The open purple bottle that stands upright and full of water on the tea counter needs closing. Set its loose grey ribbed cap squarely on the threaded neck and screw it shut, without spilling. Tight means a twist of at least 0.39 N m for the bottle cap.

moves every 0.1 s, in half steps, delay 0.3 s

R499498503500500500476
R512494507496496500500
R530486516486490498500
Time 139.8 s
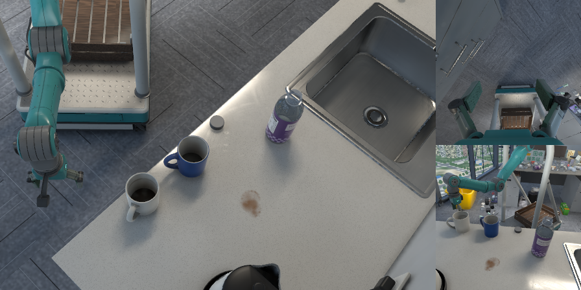C562 R429783364500600500400500495096

R549478527479486497500
R561474534474482497500
R573468540476478496500
R580462545479474494500
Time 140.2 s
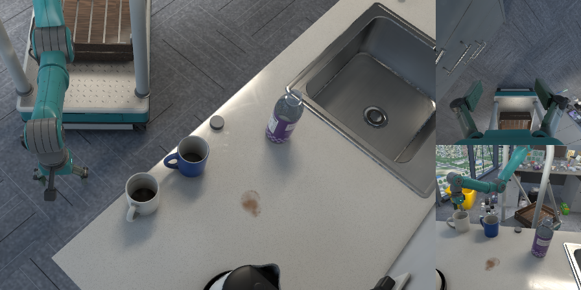C562 R434781366501600493401500489088

R584460548481472494500
R585460550484472495500
R585458550487474495500
R585458550488474493500
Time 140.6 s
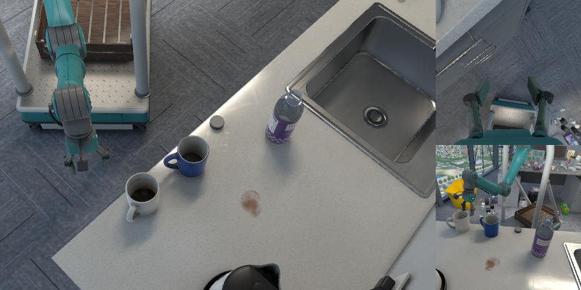C562 R451774375507597476404500472072

R585458550489472492500
R585460550490472494500
R586462549492472493500
R586464549492472493500
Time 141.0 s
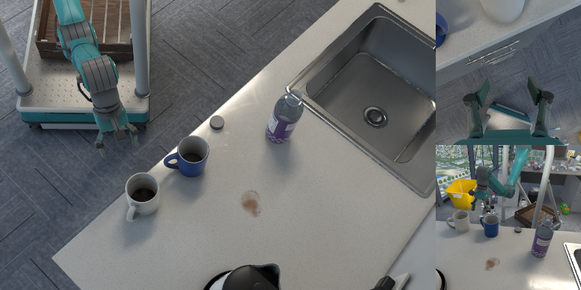C562 R470765386517593468412500453072

R586464549495472494500
R589466550495470494500
R591472549495470494500
R592478546496472493500
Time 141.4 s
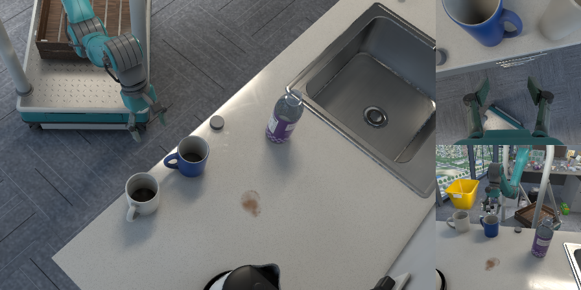C562 R489757396528590467424500435072

R590486543497474495500
R586496540498478496500
R573506531498484496500
R557512521499490498500
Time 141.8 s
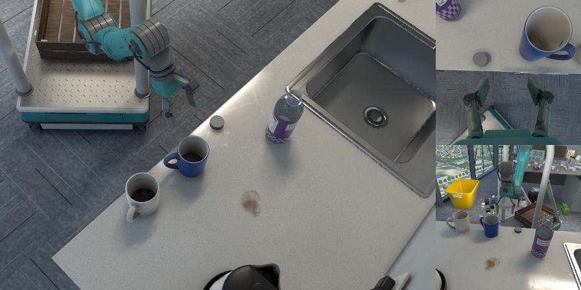C562 R510752406539588471440500420072

R535510512499494498500
R514504506
hold
R496496502
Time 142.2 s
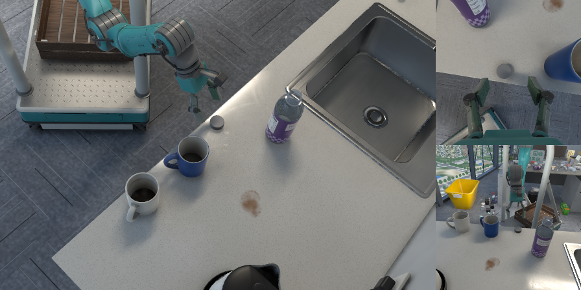C562 R525754412542587475449500414072

hold
hold
hold
R496494500
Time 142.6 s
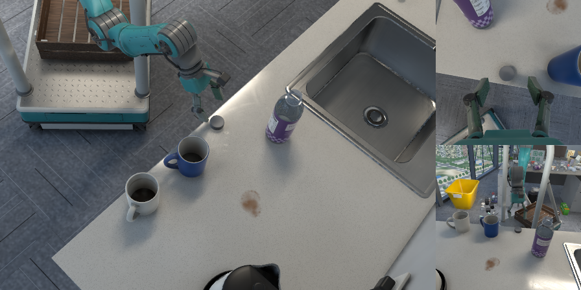C562 R526754412543587475450500413072

R494494501
hold
hold
hold
R505514502500500500493
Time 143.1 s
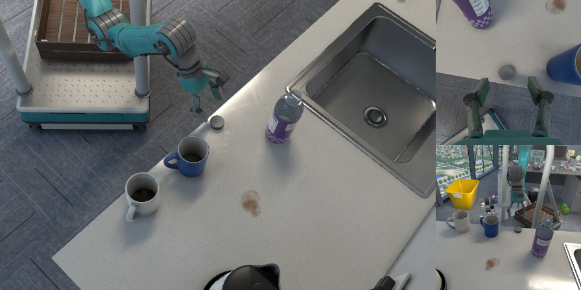C562 R526754412543587475450500414072

R512530501500500500486
R513538500
R515538499
R513534498
R510528497
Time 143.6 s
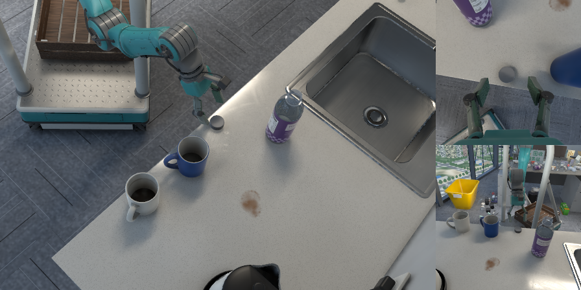C562 R527759412543587475450500414072

R506520499
R503512501
R501506502
hold
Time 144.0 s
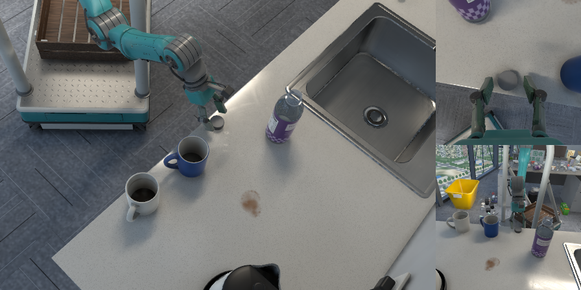C562 R530767411543587475450500414058

hold
R498496501500500500472
hold
hold
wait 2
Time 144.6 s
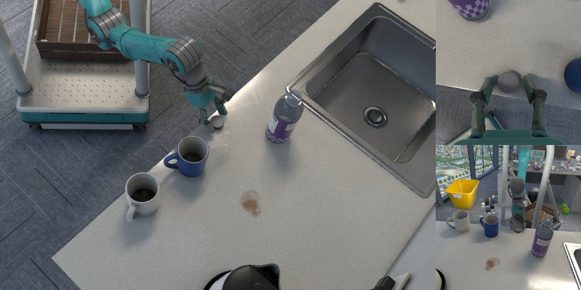C562 R531768411543587475450500414058

R499496503
hold
hold
hold
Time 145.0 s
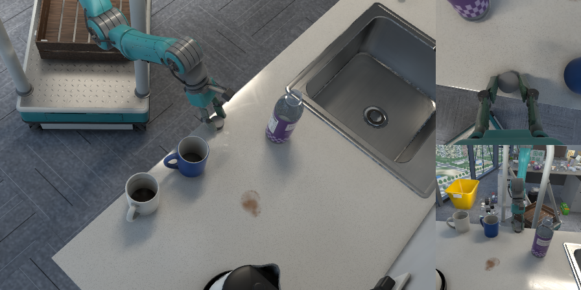C562 R531768411543587475450500414040

hold
hold
hold
R499496503
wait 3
R501468502500496500500
R505436502500490500500
R512414501500478500500
R517404498500470500500
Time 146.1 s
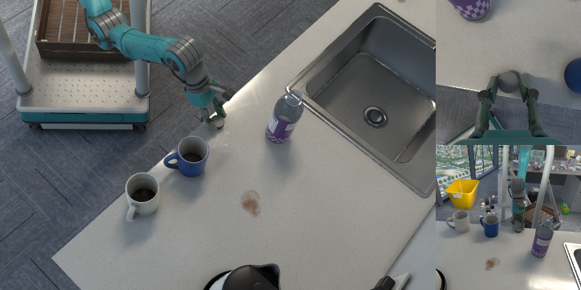C562 R531768411543587475450500414039

R524398499500466500500
R532400498502464499500
R540402496502464499500
R547406495500464500500
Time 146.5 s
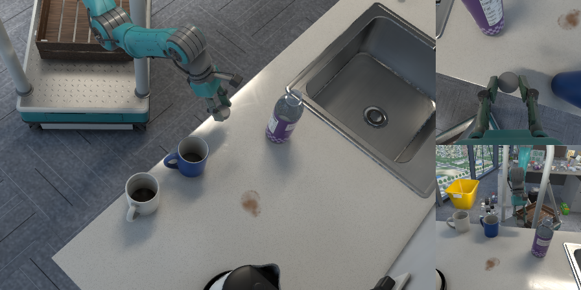C562 R534751411546587481463500407039

R553412494499464498500
R559418493499464498500
R567426492499464498500
R572438492499464498500
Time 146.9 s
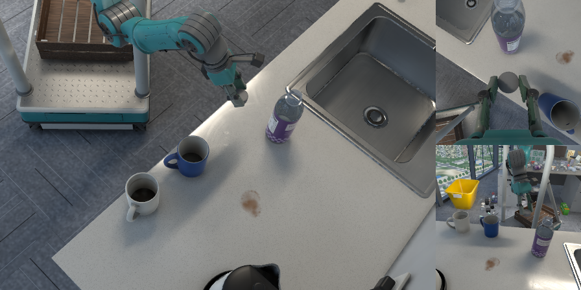C562 R543730410549587496491500400039

R569458491499468498500
R564474491499474498500
R558486491497482499500
R552496492497492499500
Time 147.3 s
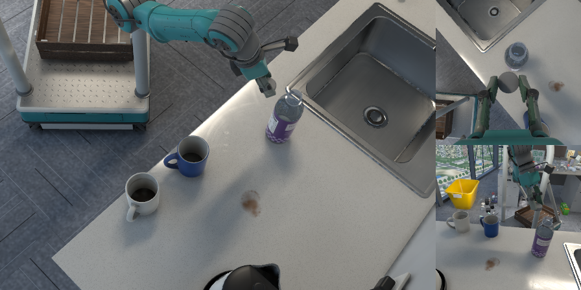C562 R558715407549587510519501402039

R540502496499498498500
R517502498
R502500499
hold
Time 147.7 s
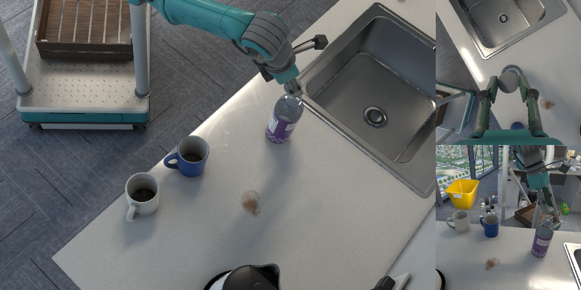C562 R572712405547587518534501406039

hold
R496510502498500501500
R496520500
R497522499
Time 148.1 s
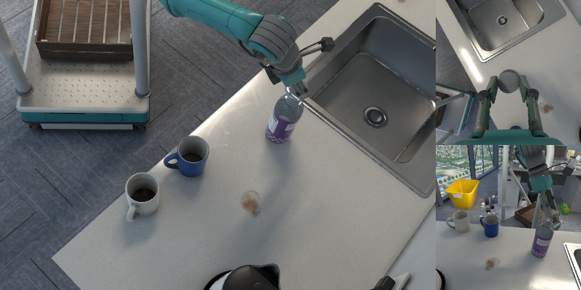C562 R574712405547586517534500406039

R496516502
R497510504
R496508502
R496506502
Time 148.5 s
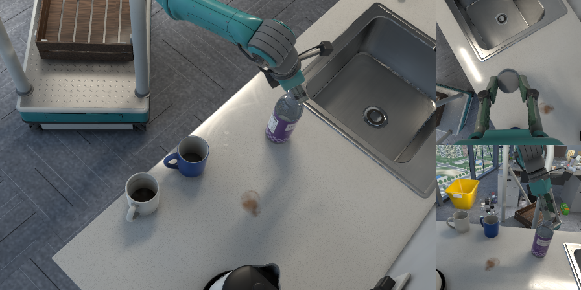C562 R574716404547587517534500406039

R497508504
R497506504
R497504504
hold
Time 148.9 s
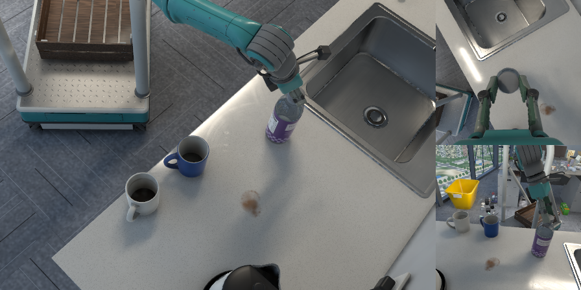C562 R574719404547587517534500406039

hold
R497510504
R497514504501502502500
R498516505502512504500
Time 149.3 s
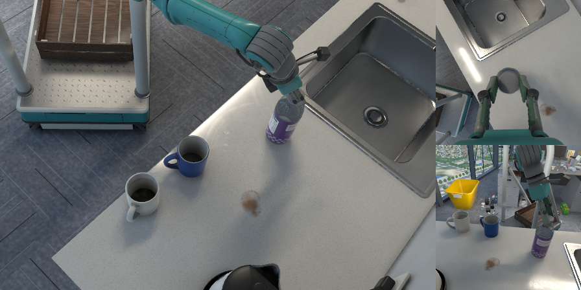C562 R574720404547587517534500406040

R496516506501524502500
R496516506501540502500
R496516506502552504500
R499516507502562504500
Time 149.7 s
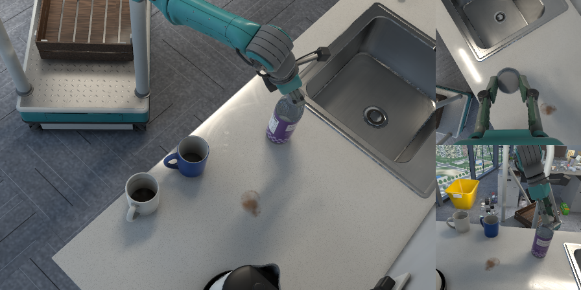C562 R574720404547587515530500405040

R499516507502570504500
R499516507502572504500
R499516507502572504500
R498516505504572503500
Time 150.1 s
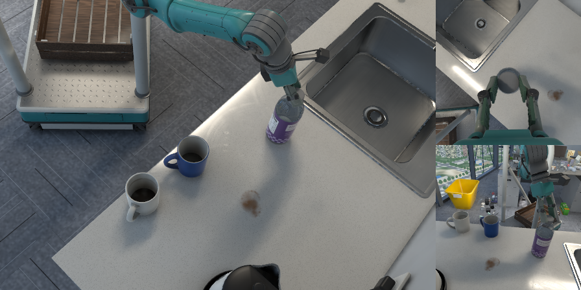C562 R574720404550587496493499400040

R500516504503572501500
R501516506503572501500
R500516504504574503500
R500516504503574501500
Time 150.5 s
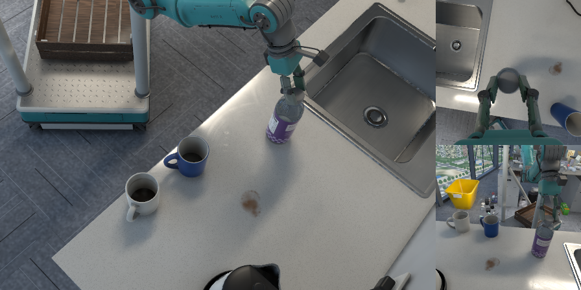C562 R574720405541587471443500418040

R498516505503572501500
R500516504503566501500
R499516503503558501500
R499516503503546501500
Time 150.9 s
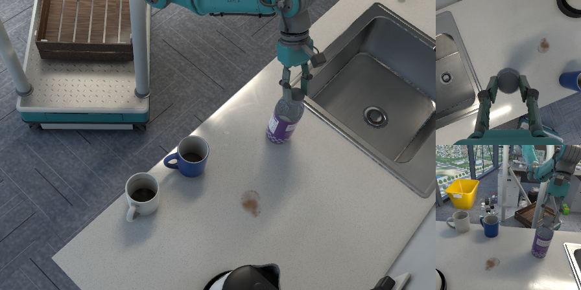C562 R575720405519587454408499460040

R497514504503532501510
R497506504502518499506
R497500504499506498514
R497498504
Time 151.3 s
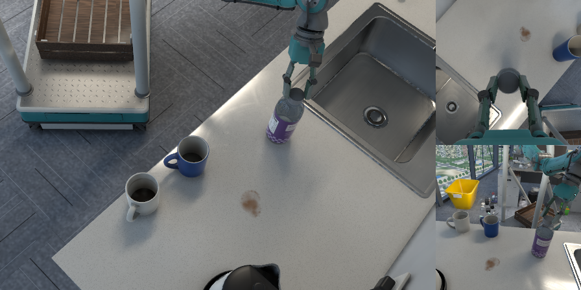C562 R575720405498587450400499503040

R497496504
hold
R497496504500498500500
R496496502500482500500
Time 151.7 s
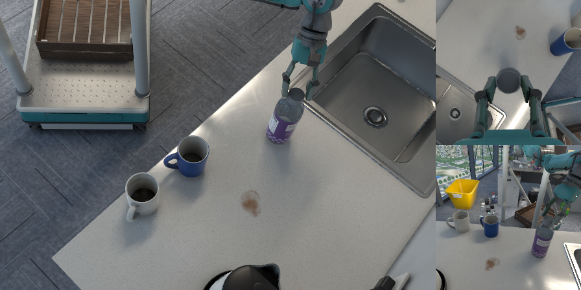C562 R575720405494586450401500511050

R496496502497466499500
R494500501496448500500
R495498503495432498500
R494500501494420496500
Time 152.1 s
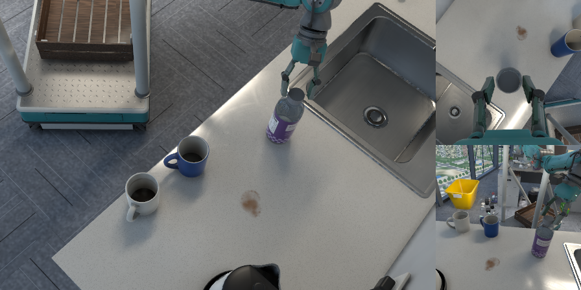C562 R575720405497587450400500505054

R493500499492412497500
R493500499494406496500
R496498500497404495500
R496496497498404496500
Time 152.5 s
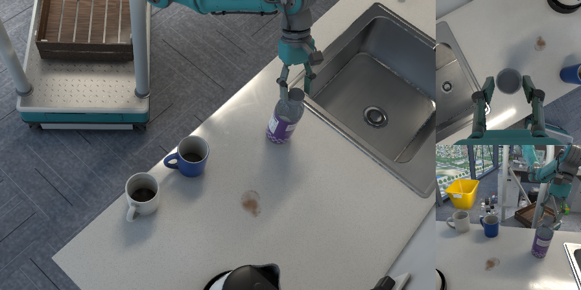C562 R575720405523584452410500457054

R496496497499404498500
R496496497502408499500
R496494497502416499500
R497494499502428499500
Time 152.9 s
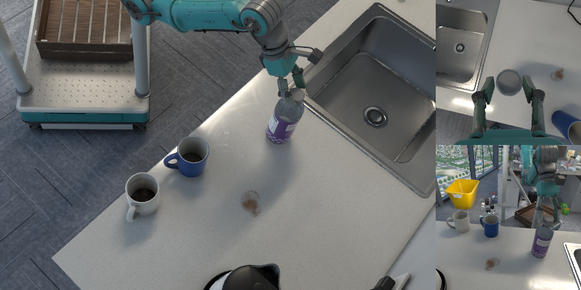C562 R574721405552582477461499408054

R497494499502444499500
R496494502500462500500
R495494503500482500500
hold
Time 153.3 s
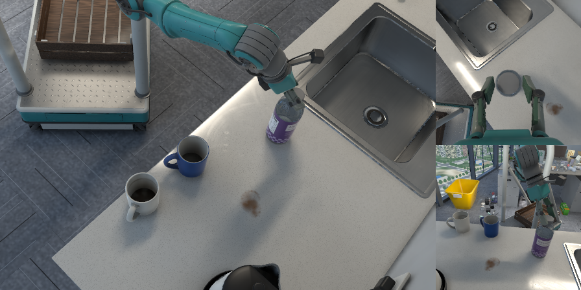C562 R574721404555582513524500403054

hold
hold
hold
hold
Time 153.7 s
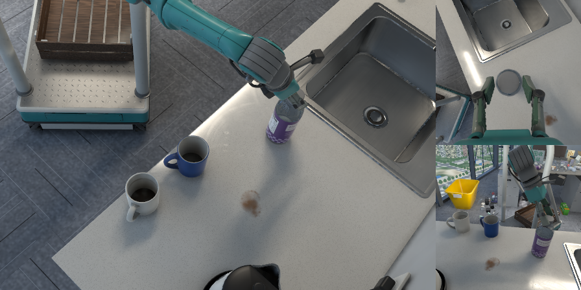C562 R574721404552582524541500409054

R498496505
hold
hold
hold
hold
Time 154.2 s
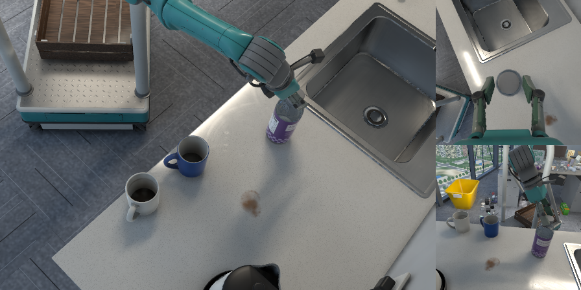C562 R574721404552582523540500408054

R496494500499500498476
hold
hold
R497498504
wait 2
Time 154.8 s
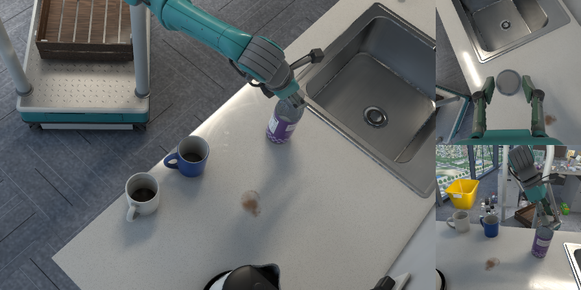C562 R574720404553582523540500408048

R497500504
R497508504499500503500
R497514504
R497516504501512502500
R496516506500526504500
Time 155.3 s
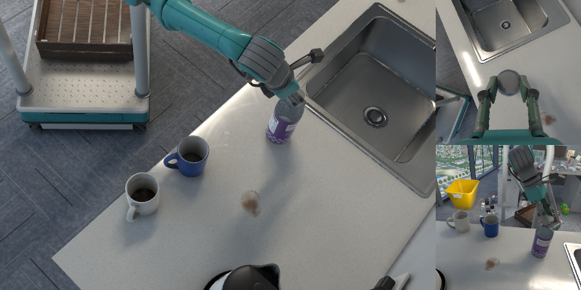C562 R574720404553582523540500408040

R496516506500542504500
R497516508501556502500
R499516507501566502500
R499516507502574504500
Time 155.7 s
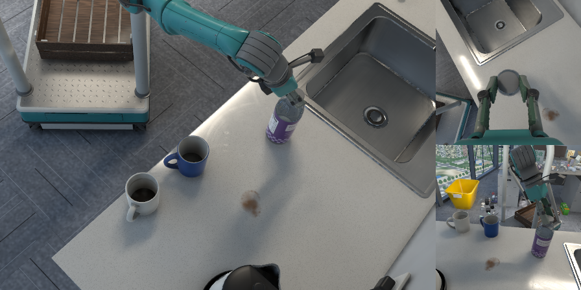C562 R574720404555582515527500404040

R499516507502576504500
R499516507502576504500
R501516506502576504500
R501516506502578504500
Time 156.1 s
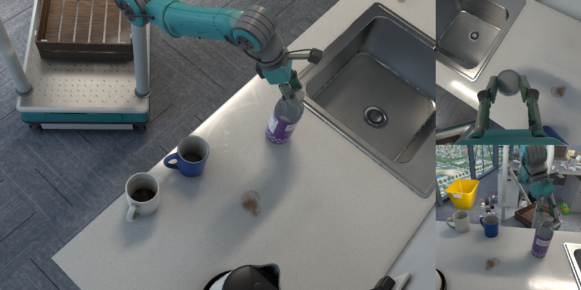C562 R574720404556582486476500403040

R500516504502578504500
R500516504502576504500
R500516504504576503500
R499516503504576503500
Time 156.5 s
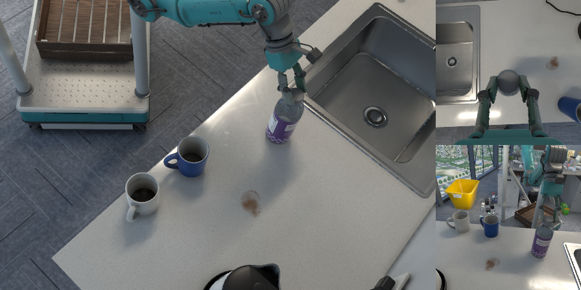C562 R574720405539582458427500432040

R499516503501570502500
R499516503501562502500
R499516503503550501500
R498516501503534501510
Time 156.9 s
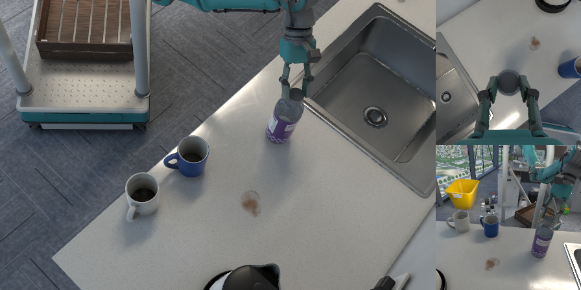C562 R575720406510582444402500482040

R498508501500518500506
R496500502500506500514
R496498502
R497490504
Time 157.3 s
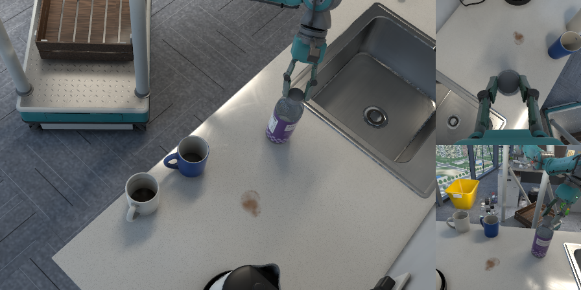C562 R575721406491582443401499515040

hold
hold
hold
R496496502500498500500
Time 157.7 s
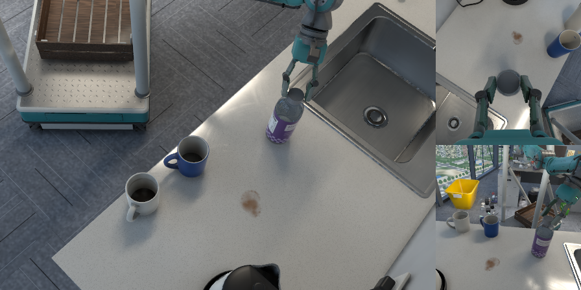C562 R575721406490582444401499516047

R496496502500482500500
R496498502499466498500
R494498501499446498500
R494496501500428500500
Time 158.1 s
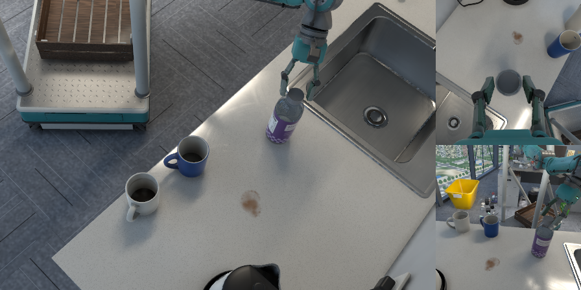C562 R575720405492582443401499513054

R493498499500416500500
R494498501500408500500
R495496498500404500500
R496496497500402500500
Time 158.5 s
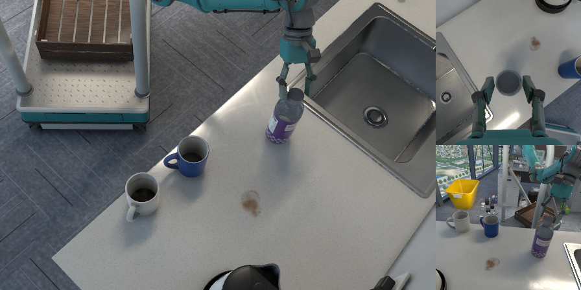C562 R575721406518582446405500467054

R495496498500402500500
R495496498502402499500
R496496497502406499500
R498494496502412499500
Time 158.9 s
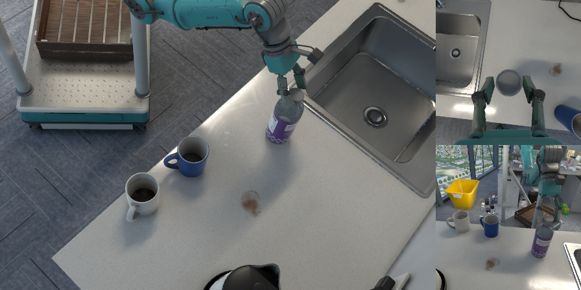C562 R574721405549582472452499412054

R497494499502426499500
R496494500502444499500
R496494500502466499500
R496494502500486500500
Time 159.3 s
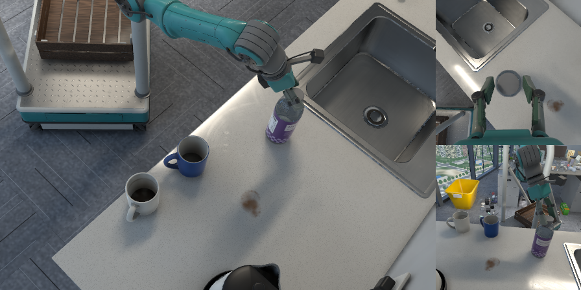C562 R574721404556582510519499402054

hold
hold
R497496504499502498476
hold
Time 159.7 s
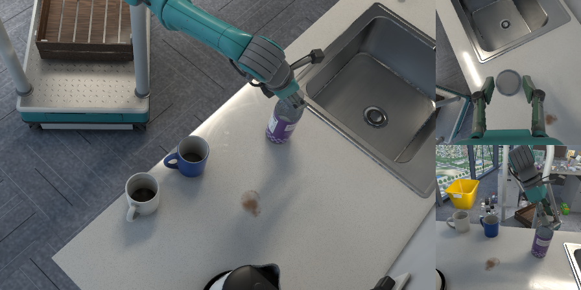C562 R574721404552582523540500408054

R496498502500500500500
hold
hold
R497496504
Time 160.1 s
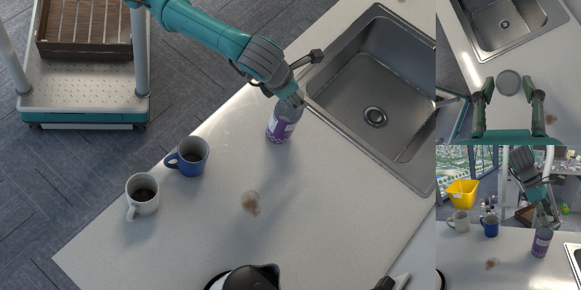C562 R574721404553582522539500408054

hold
R497502504
R495512503501500502500
R495516504501508502500
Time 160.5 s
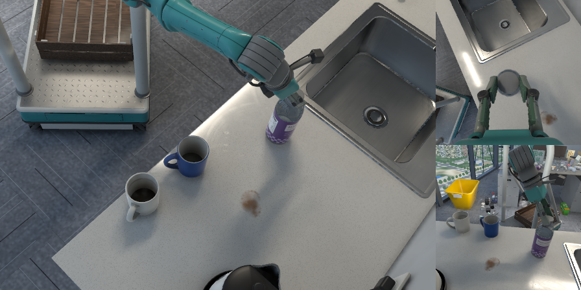C562 R574721404553582522539500408040

R495516504499522503500
R495516504500536504500
R496516506502550504500
R497516508501562502500
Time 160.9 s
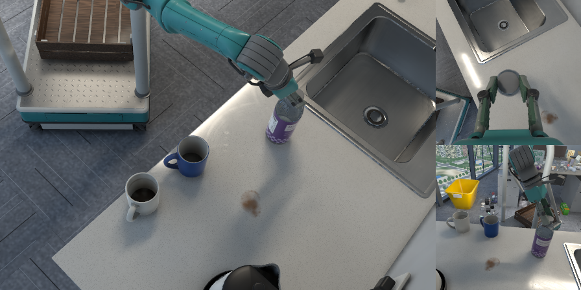C562 R574721404554582520534500406040

R499516507502570504500
R499516507502576504500
R500516509502578504500
R501516506502576504500
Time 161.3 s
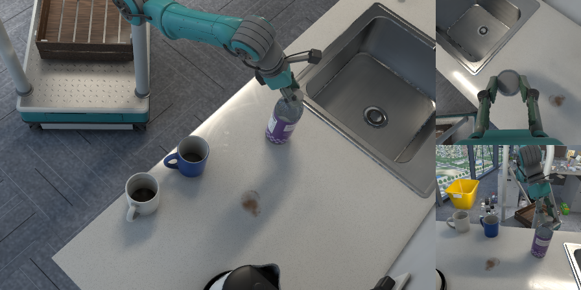C562 R573721404558582496494500400040

R501516506502576504500
R501516506502578504500
R501516506502578504500
R501516506504576503500
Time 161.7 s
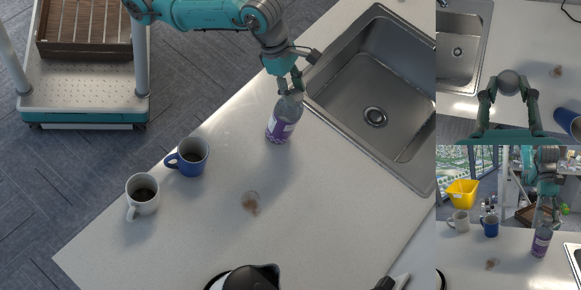C562 R574721405546582466441500419040

R500516504504576503500
R500516504501572502500
R500516504503566501500
R499516503503554501500
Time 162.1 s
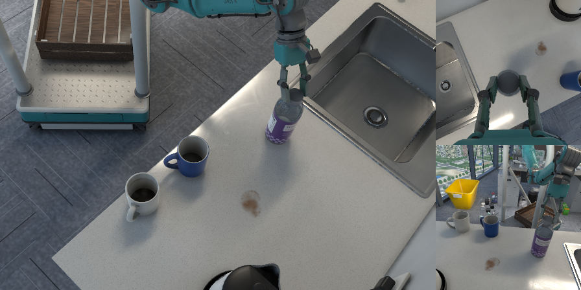C562 R574721405520582446406500465040

R499516503503540501510
R499510503503526501506
R499502503500510500514
R497492504
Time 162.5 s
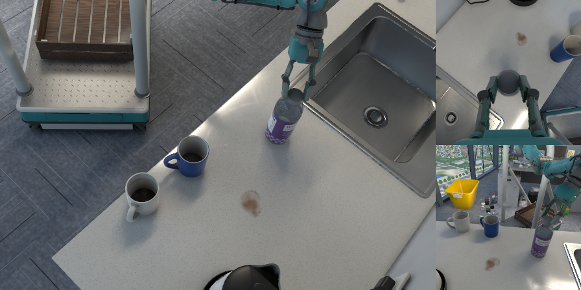C562 R575721405494582443401500510040

hold
R497492504499490498500
R496494502497476499500
R495496503496466500500
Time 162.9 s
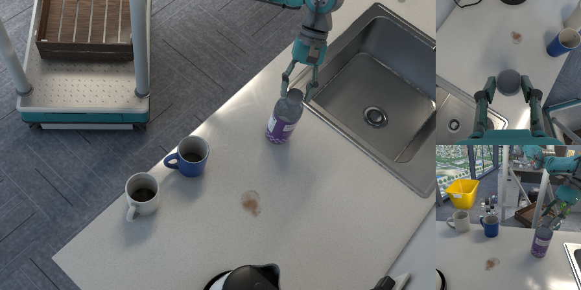C562 R575721405489582443402499518046

R495496503494452501500
R494496501491440500500
R493496499490428498500
R494496501491414495500
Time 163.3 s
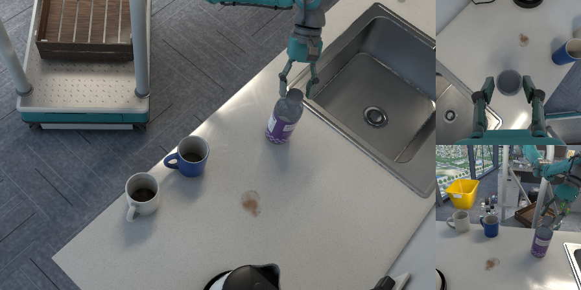C562 R575721406502581441400500497054

R493496499490404494500
R493494499492400493500
R495494498497398495500
R496496495500398496500
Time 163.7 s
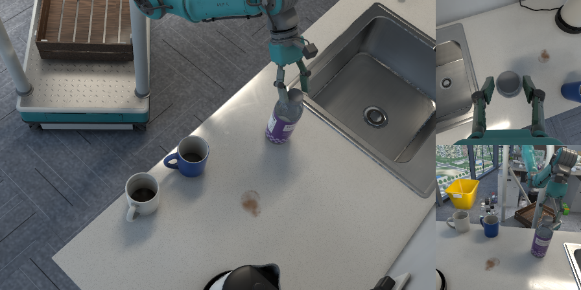C562 R574721406538576447419500441054

R496496495501402497500
R496494497502414499500
R498494496502426499500
R498494496502440499500
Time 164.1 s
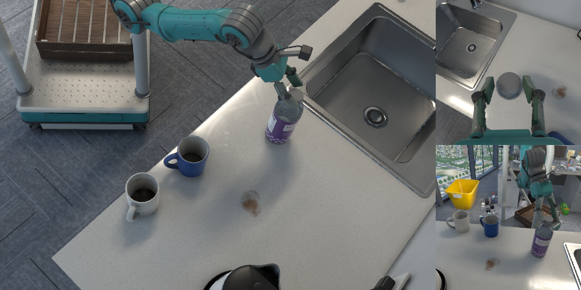C562 R573721405567573487483499402054

R497494499502454499500
R496494502500466500500
R495496503500482500500
hold
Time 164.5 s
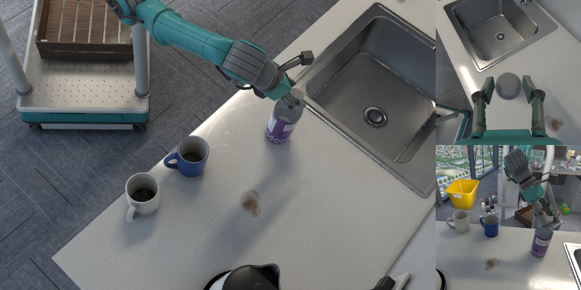C562 R574720404564573523534499406054

hold
R496496500
R496496500500500500476
hold
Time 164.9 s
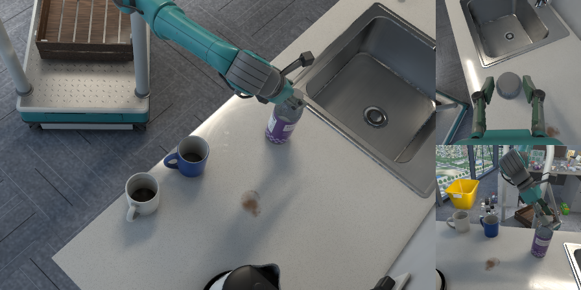C562 R573720404561573531545500411054

hold
hold
hold
hold
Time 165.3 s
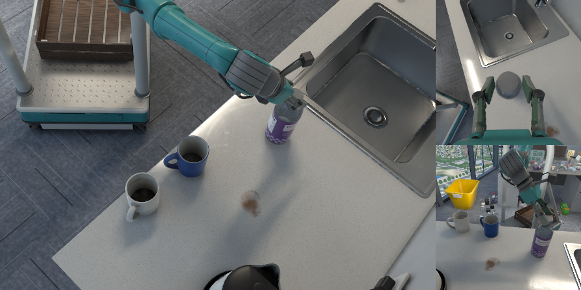C562 R573720403561573531545500411048

hold
R497506504501500502500
R497514504499502503500
R495516504499512503500
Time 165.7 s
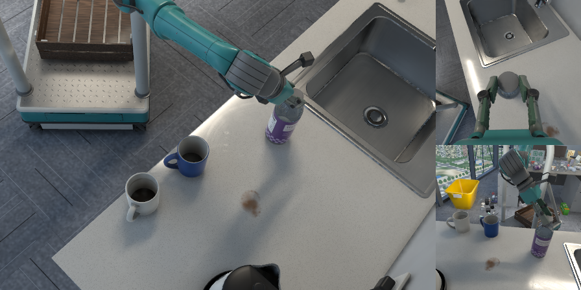C562 R573720403561573531545500411040

R495516504500524504500
R496516506500536504500
R496516506500548504500
R497514508501558502500
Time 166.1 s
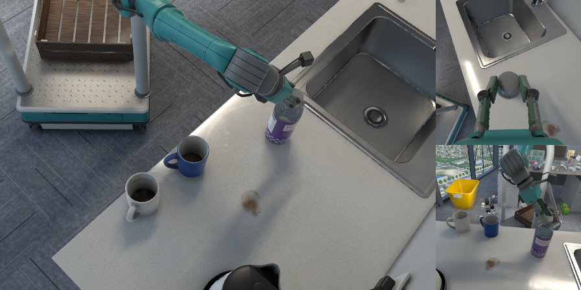C562 R573720403563573527539500408040

R499514507502562504500
R499514507502564504500
R500514509502566504500
R501516506502566504500
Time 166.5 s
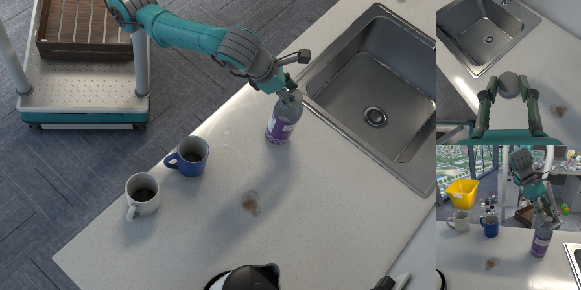C562 R572720404568573501502500400040

R501516506502564504500
R501516506502556504500
R500518504502546504500
R500520504502542504500
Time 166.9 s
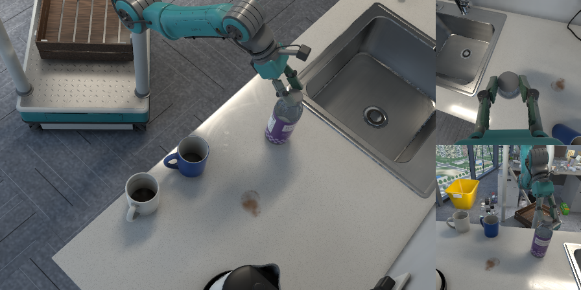C562 R573720405561573469455500411040

R499522503503542505500
R500522504504540505500
R500524504504540503500
R500526504504542503500
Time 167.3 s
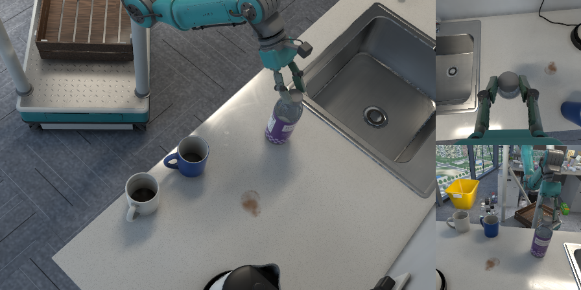C562 R573720405547573450427500432040

R502526504504542503500
R502528504504542505500
R501530502505542502500
R501530502505542502500
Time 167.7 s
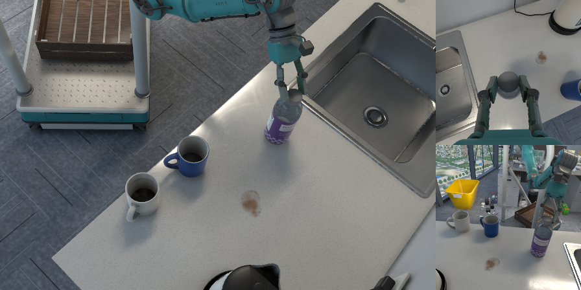C562 R573721405529573438410500457040

R501530502505542502500
R501528502504542503500
R499526503504540503500
R498526501505536502500
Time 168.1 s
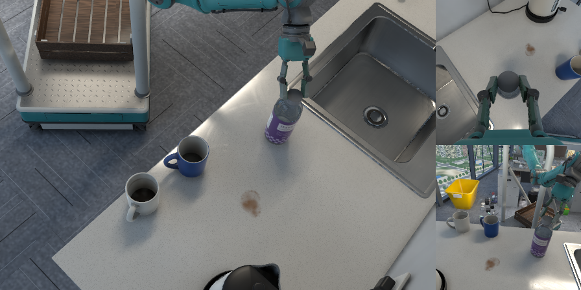C562 R574721406509574433401500487040

R498526501504532500500
R498526501504526500500
R496524502504516500500
R495524503
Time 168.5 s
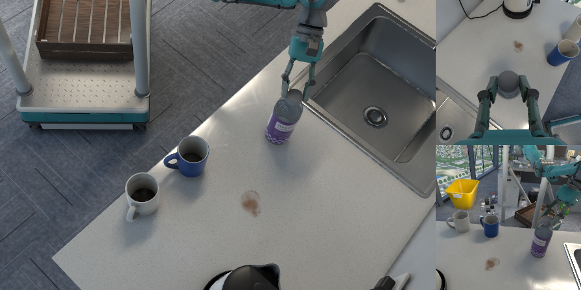C562 R575722406489573433401499515040

hold
R495524503504502500500
hold
hold
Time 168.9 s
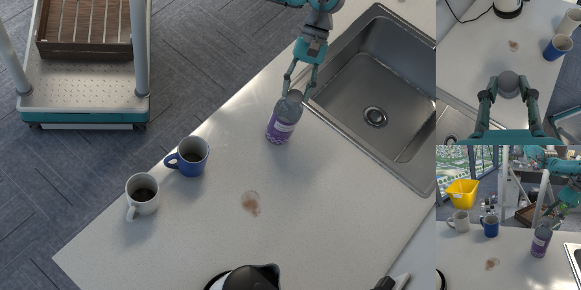C562 R575722405483573434403499524040

R495514504
R495504504502502499510
R495500504499502498506
R495496504500500500514
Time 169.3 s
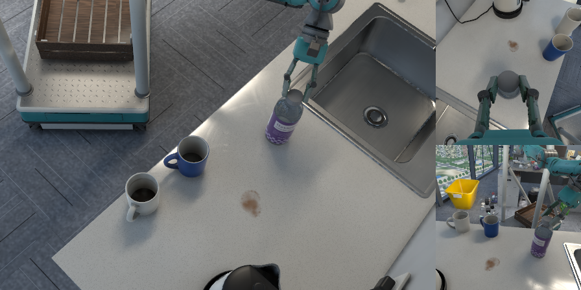C562 R575722405483573434403499524040

R497496504502500499500
hold
hold
hold
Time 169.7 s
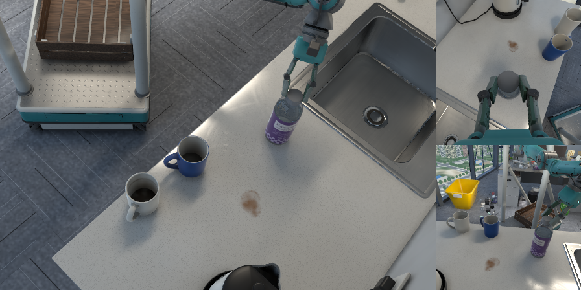C562 R575722406483573434403499525040

hold
R495492504500500500540
R494478514500496500540
R489464528500492500535
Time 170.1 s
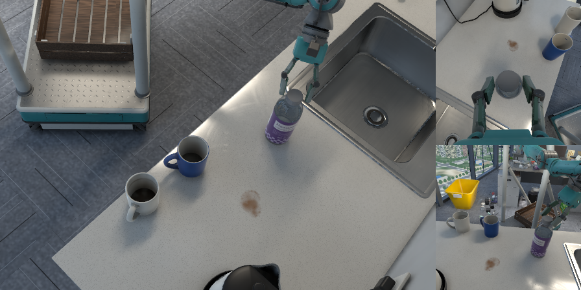C562 R575722406483573434403500525054

R485452538500488500500
R484444544498486501500
R483442546498486501500
R484446544500488500500
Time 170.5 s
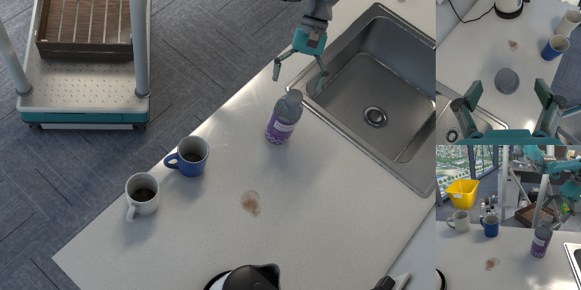C562 R574717410486574434402500521094

R486456536500490500500
R489466528500492500500
R492480515
hold
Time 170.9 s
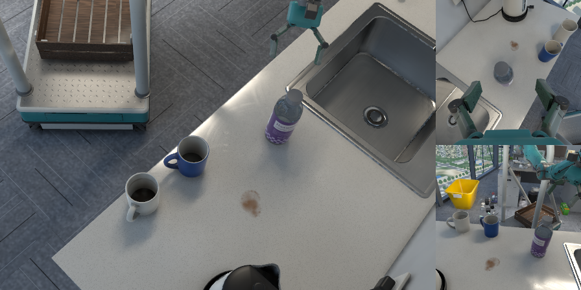C562 R571705419493573432401500510096

hold
hold
hold
hold
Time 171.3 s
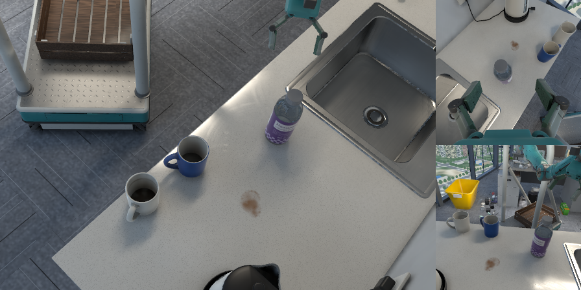C562 R570702421495573432400500507096

hold
R498496501
hold
R496496502
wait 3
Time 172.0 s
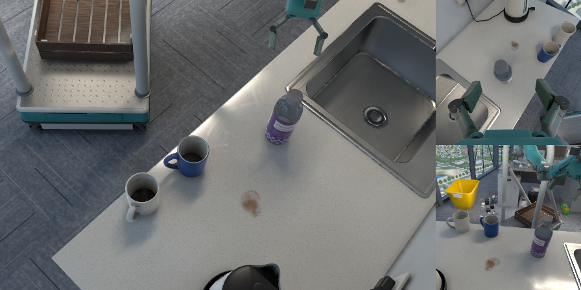C562 R570702421495573432400500508096

hold
hold
hold
hold
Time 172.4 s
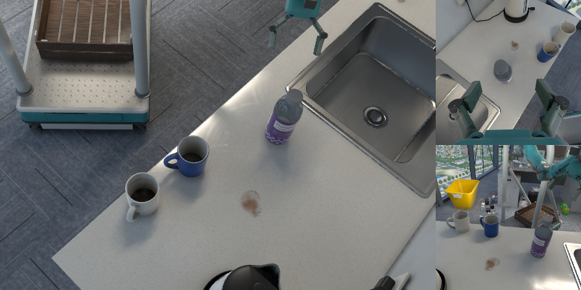C562 R570702421495573432400500508096

hold
hold
hold
hold
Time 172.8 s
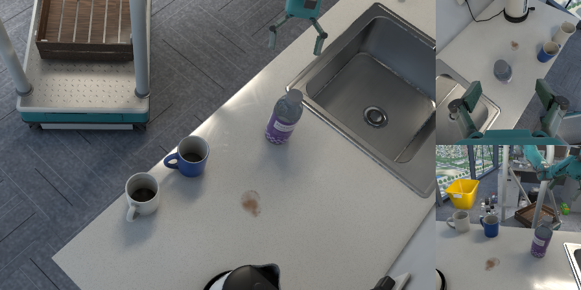C562 R570702421495573432400500508096

done
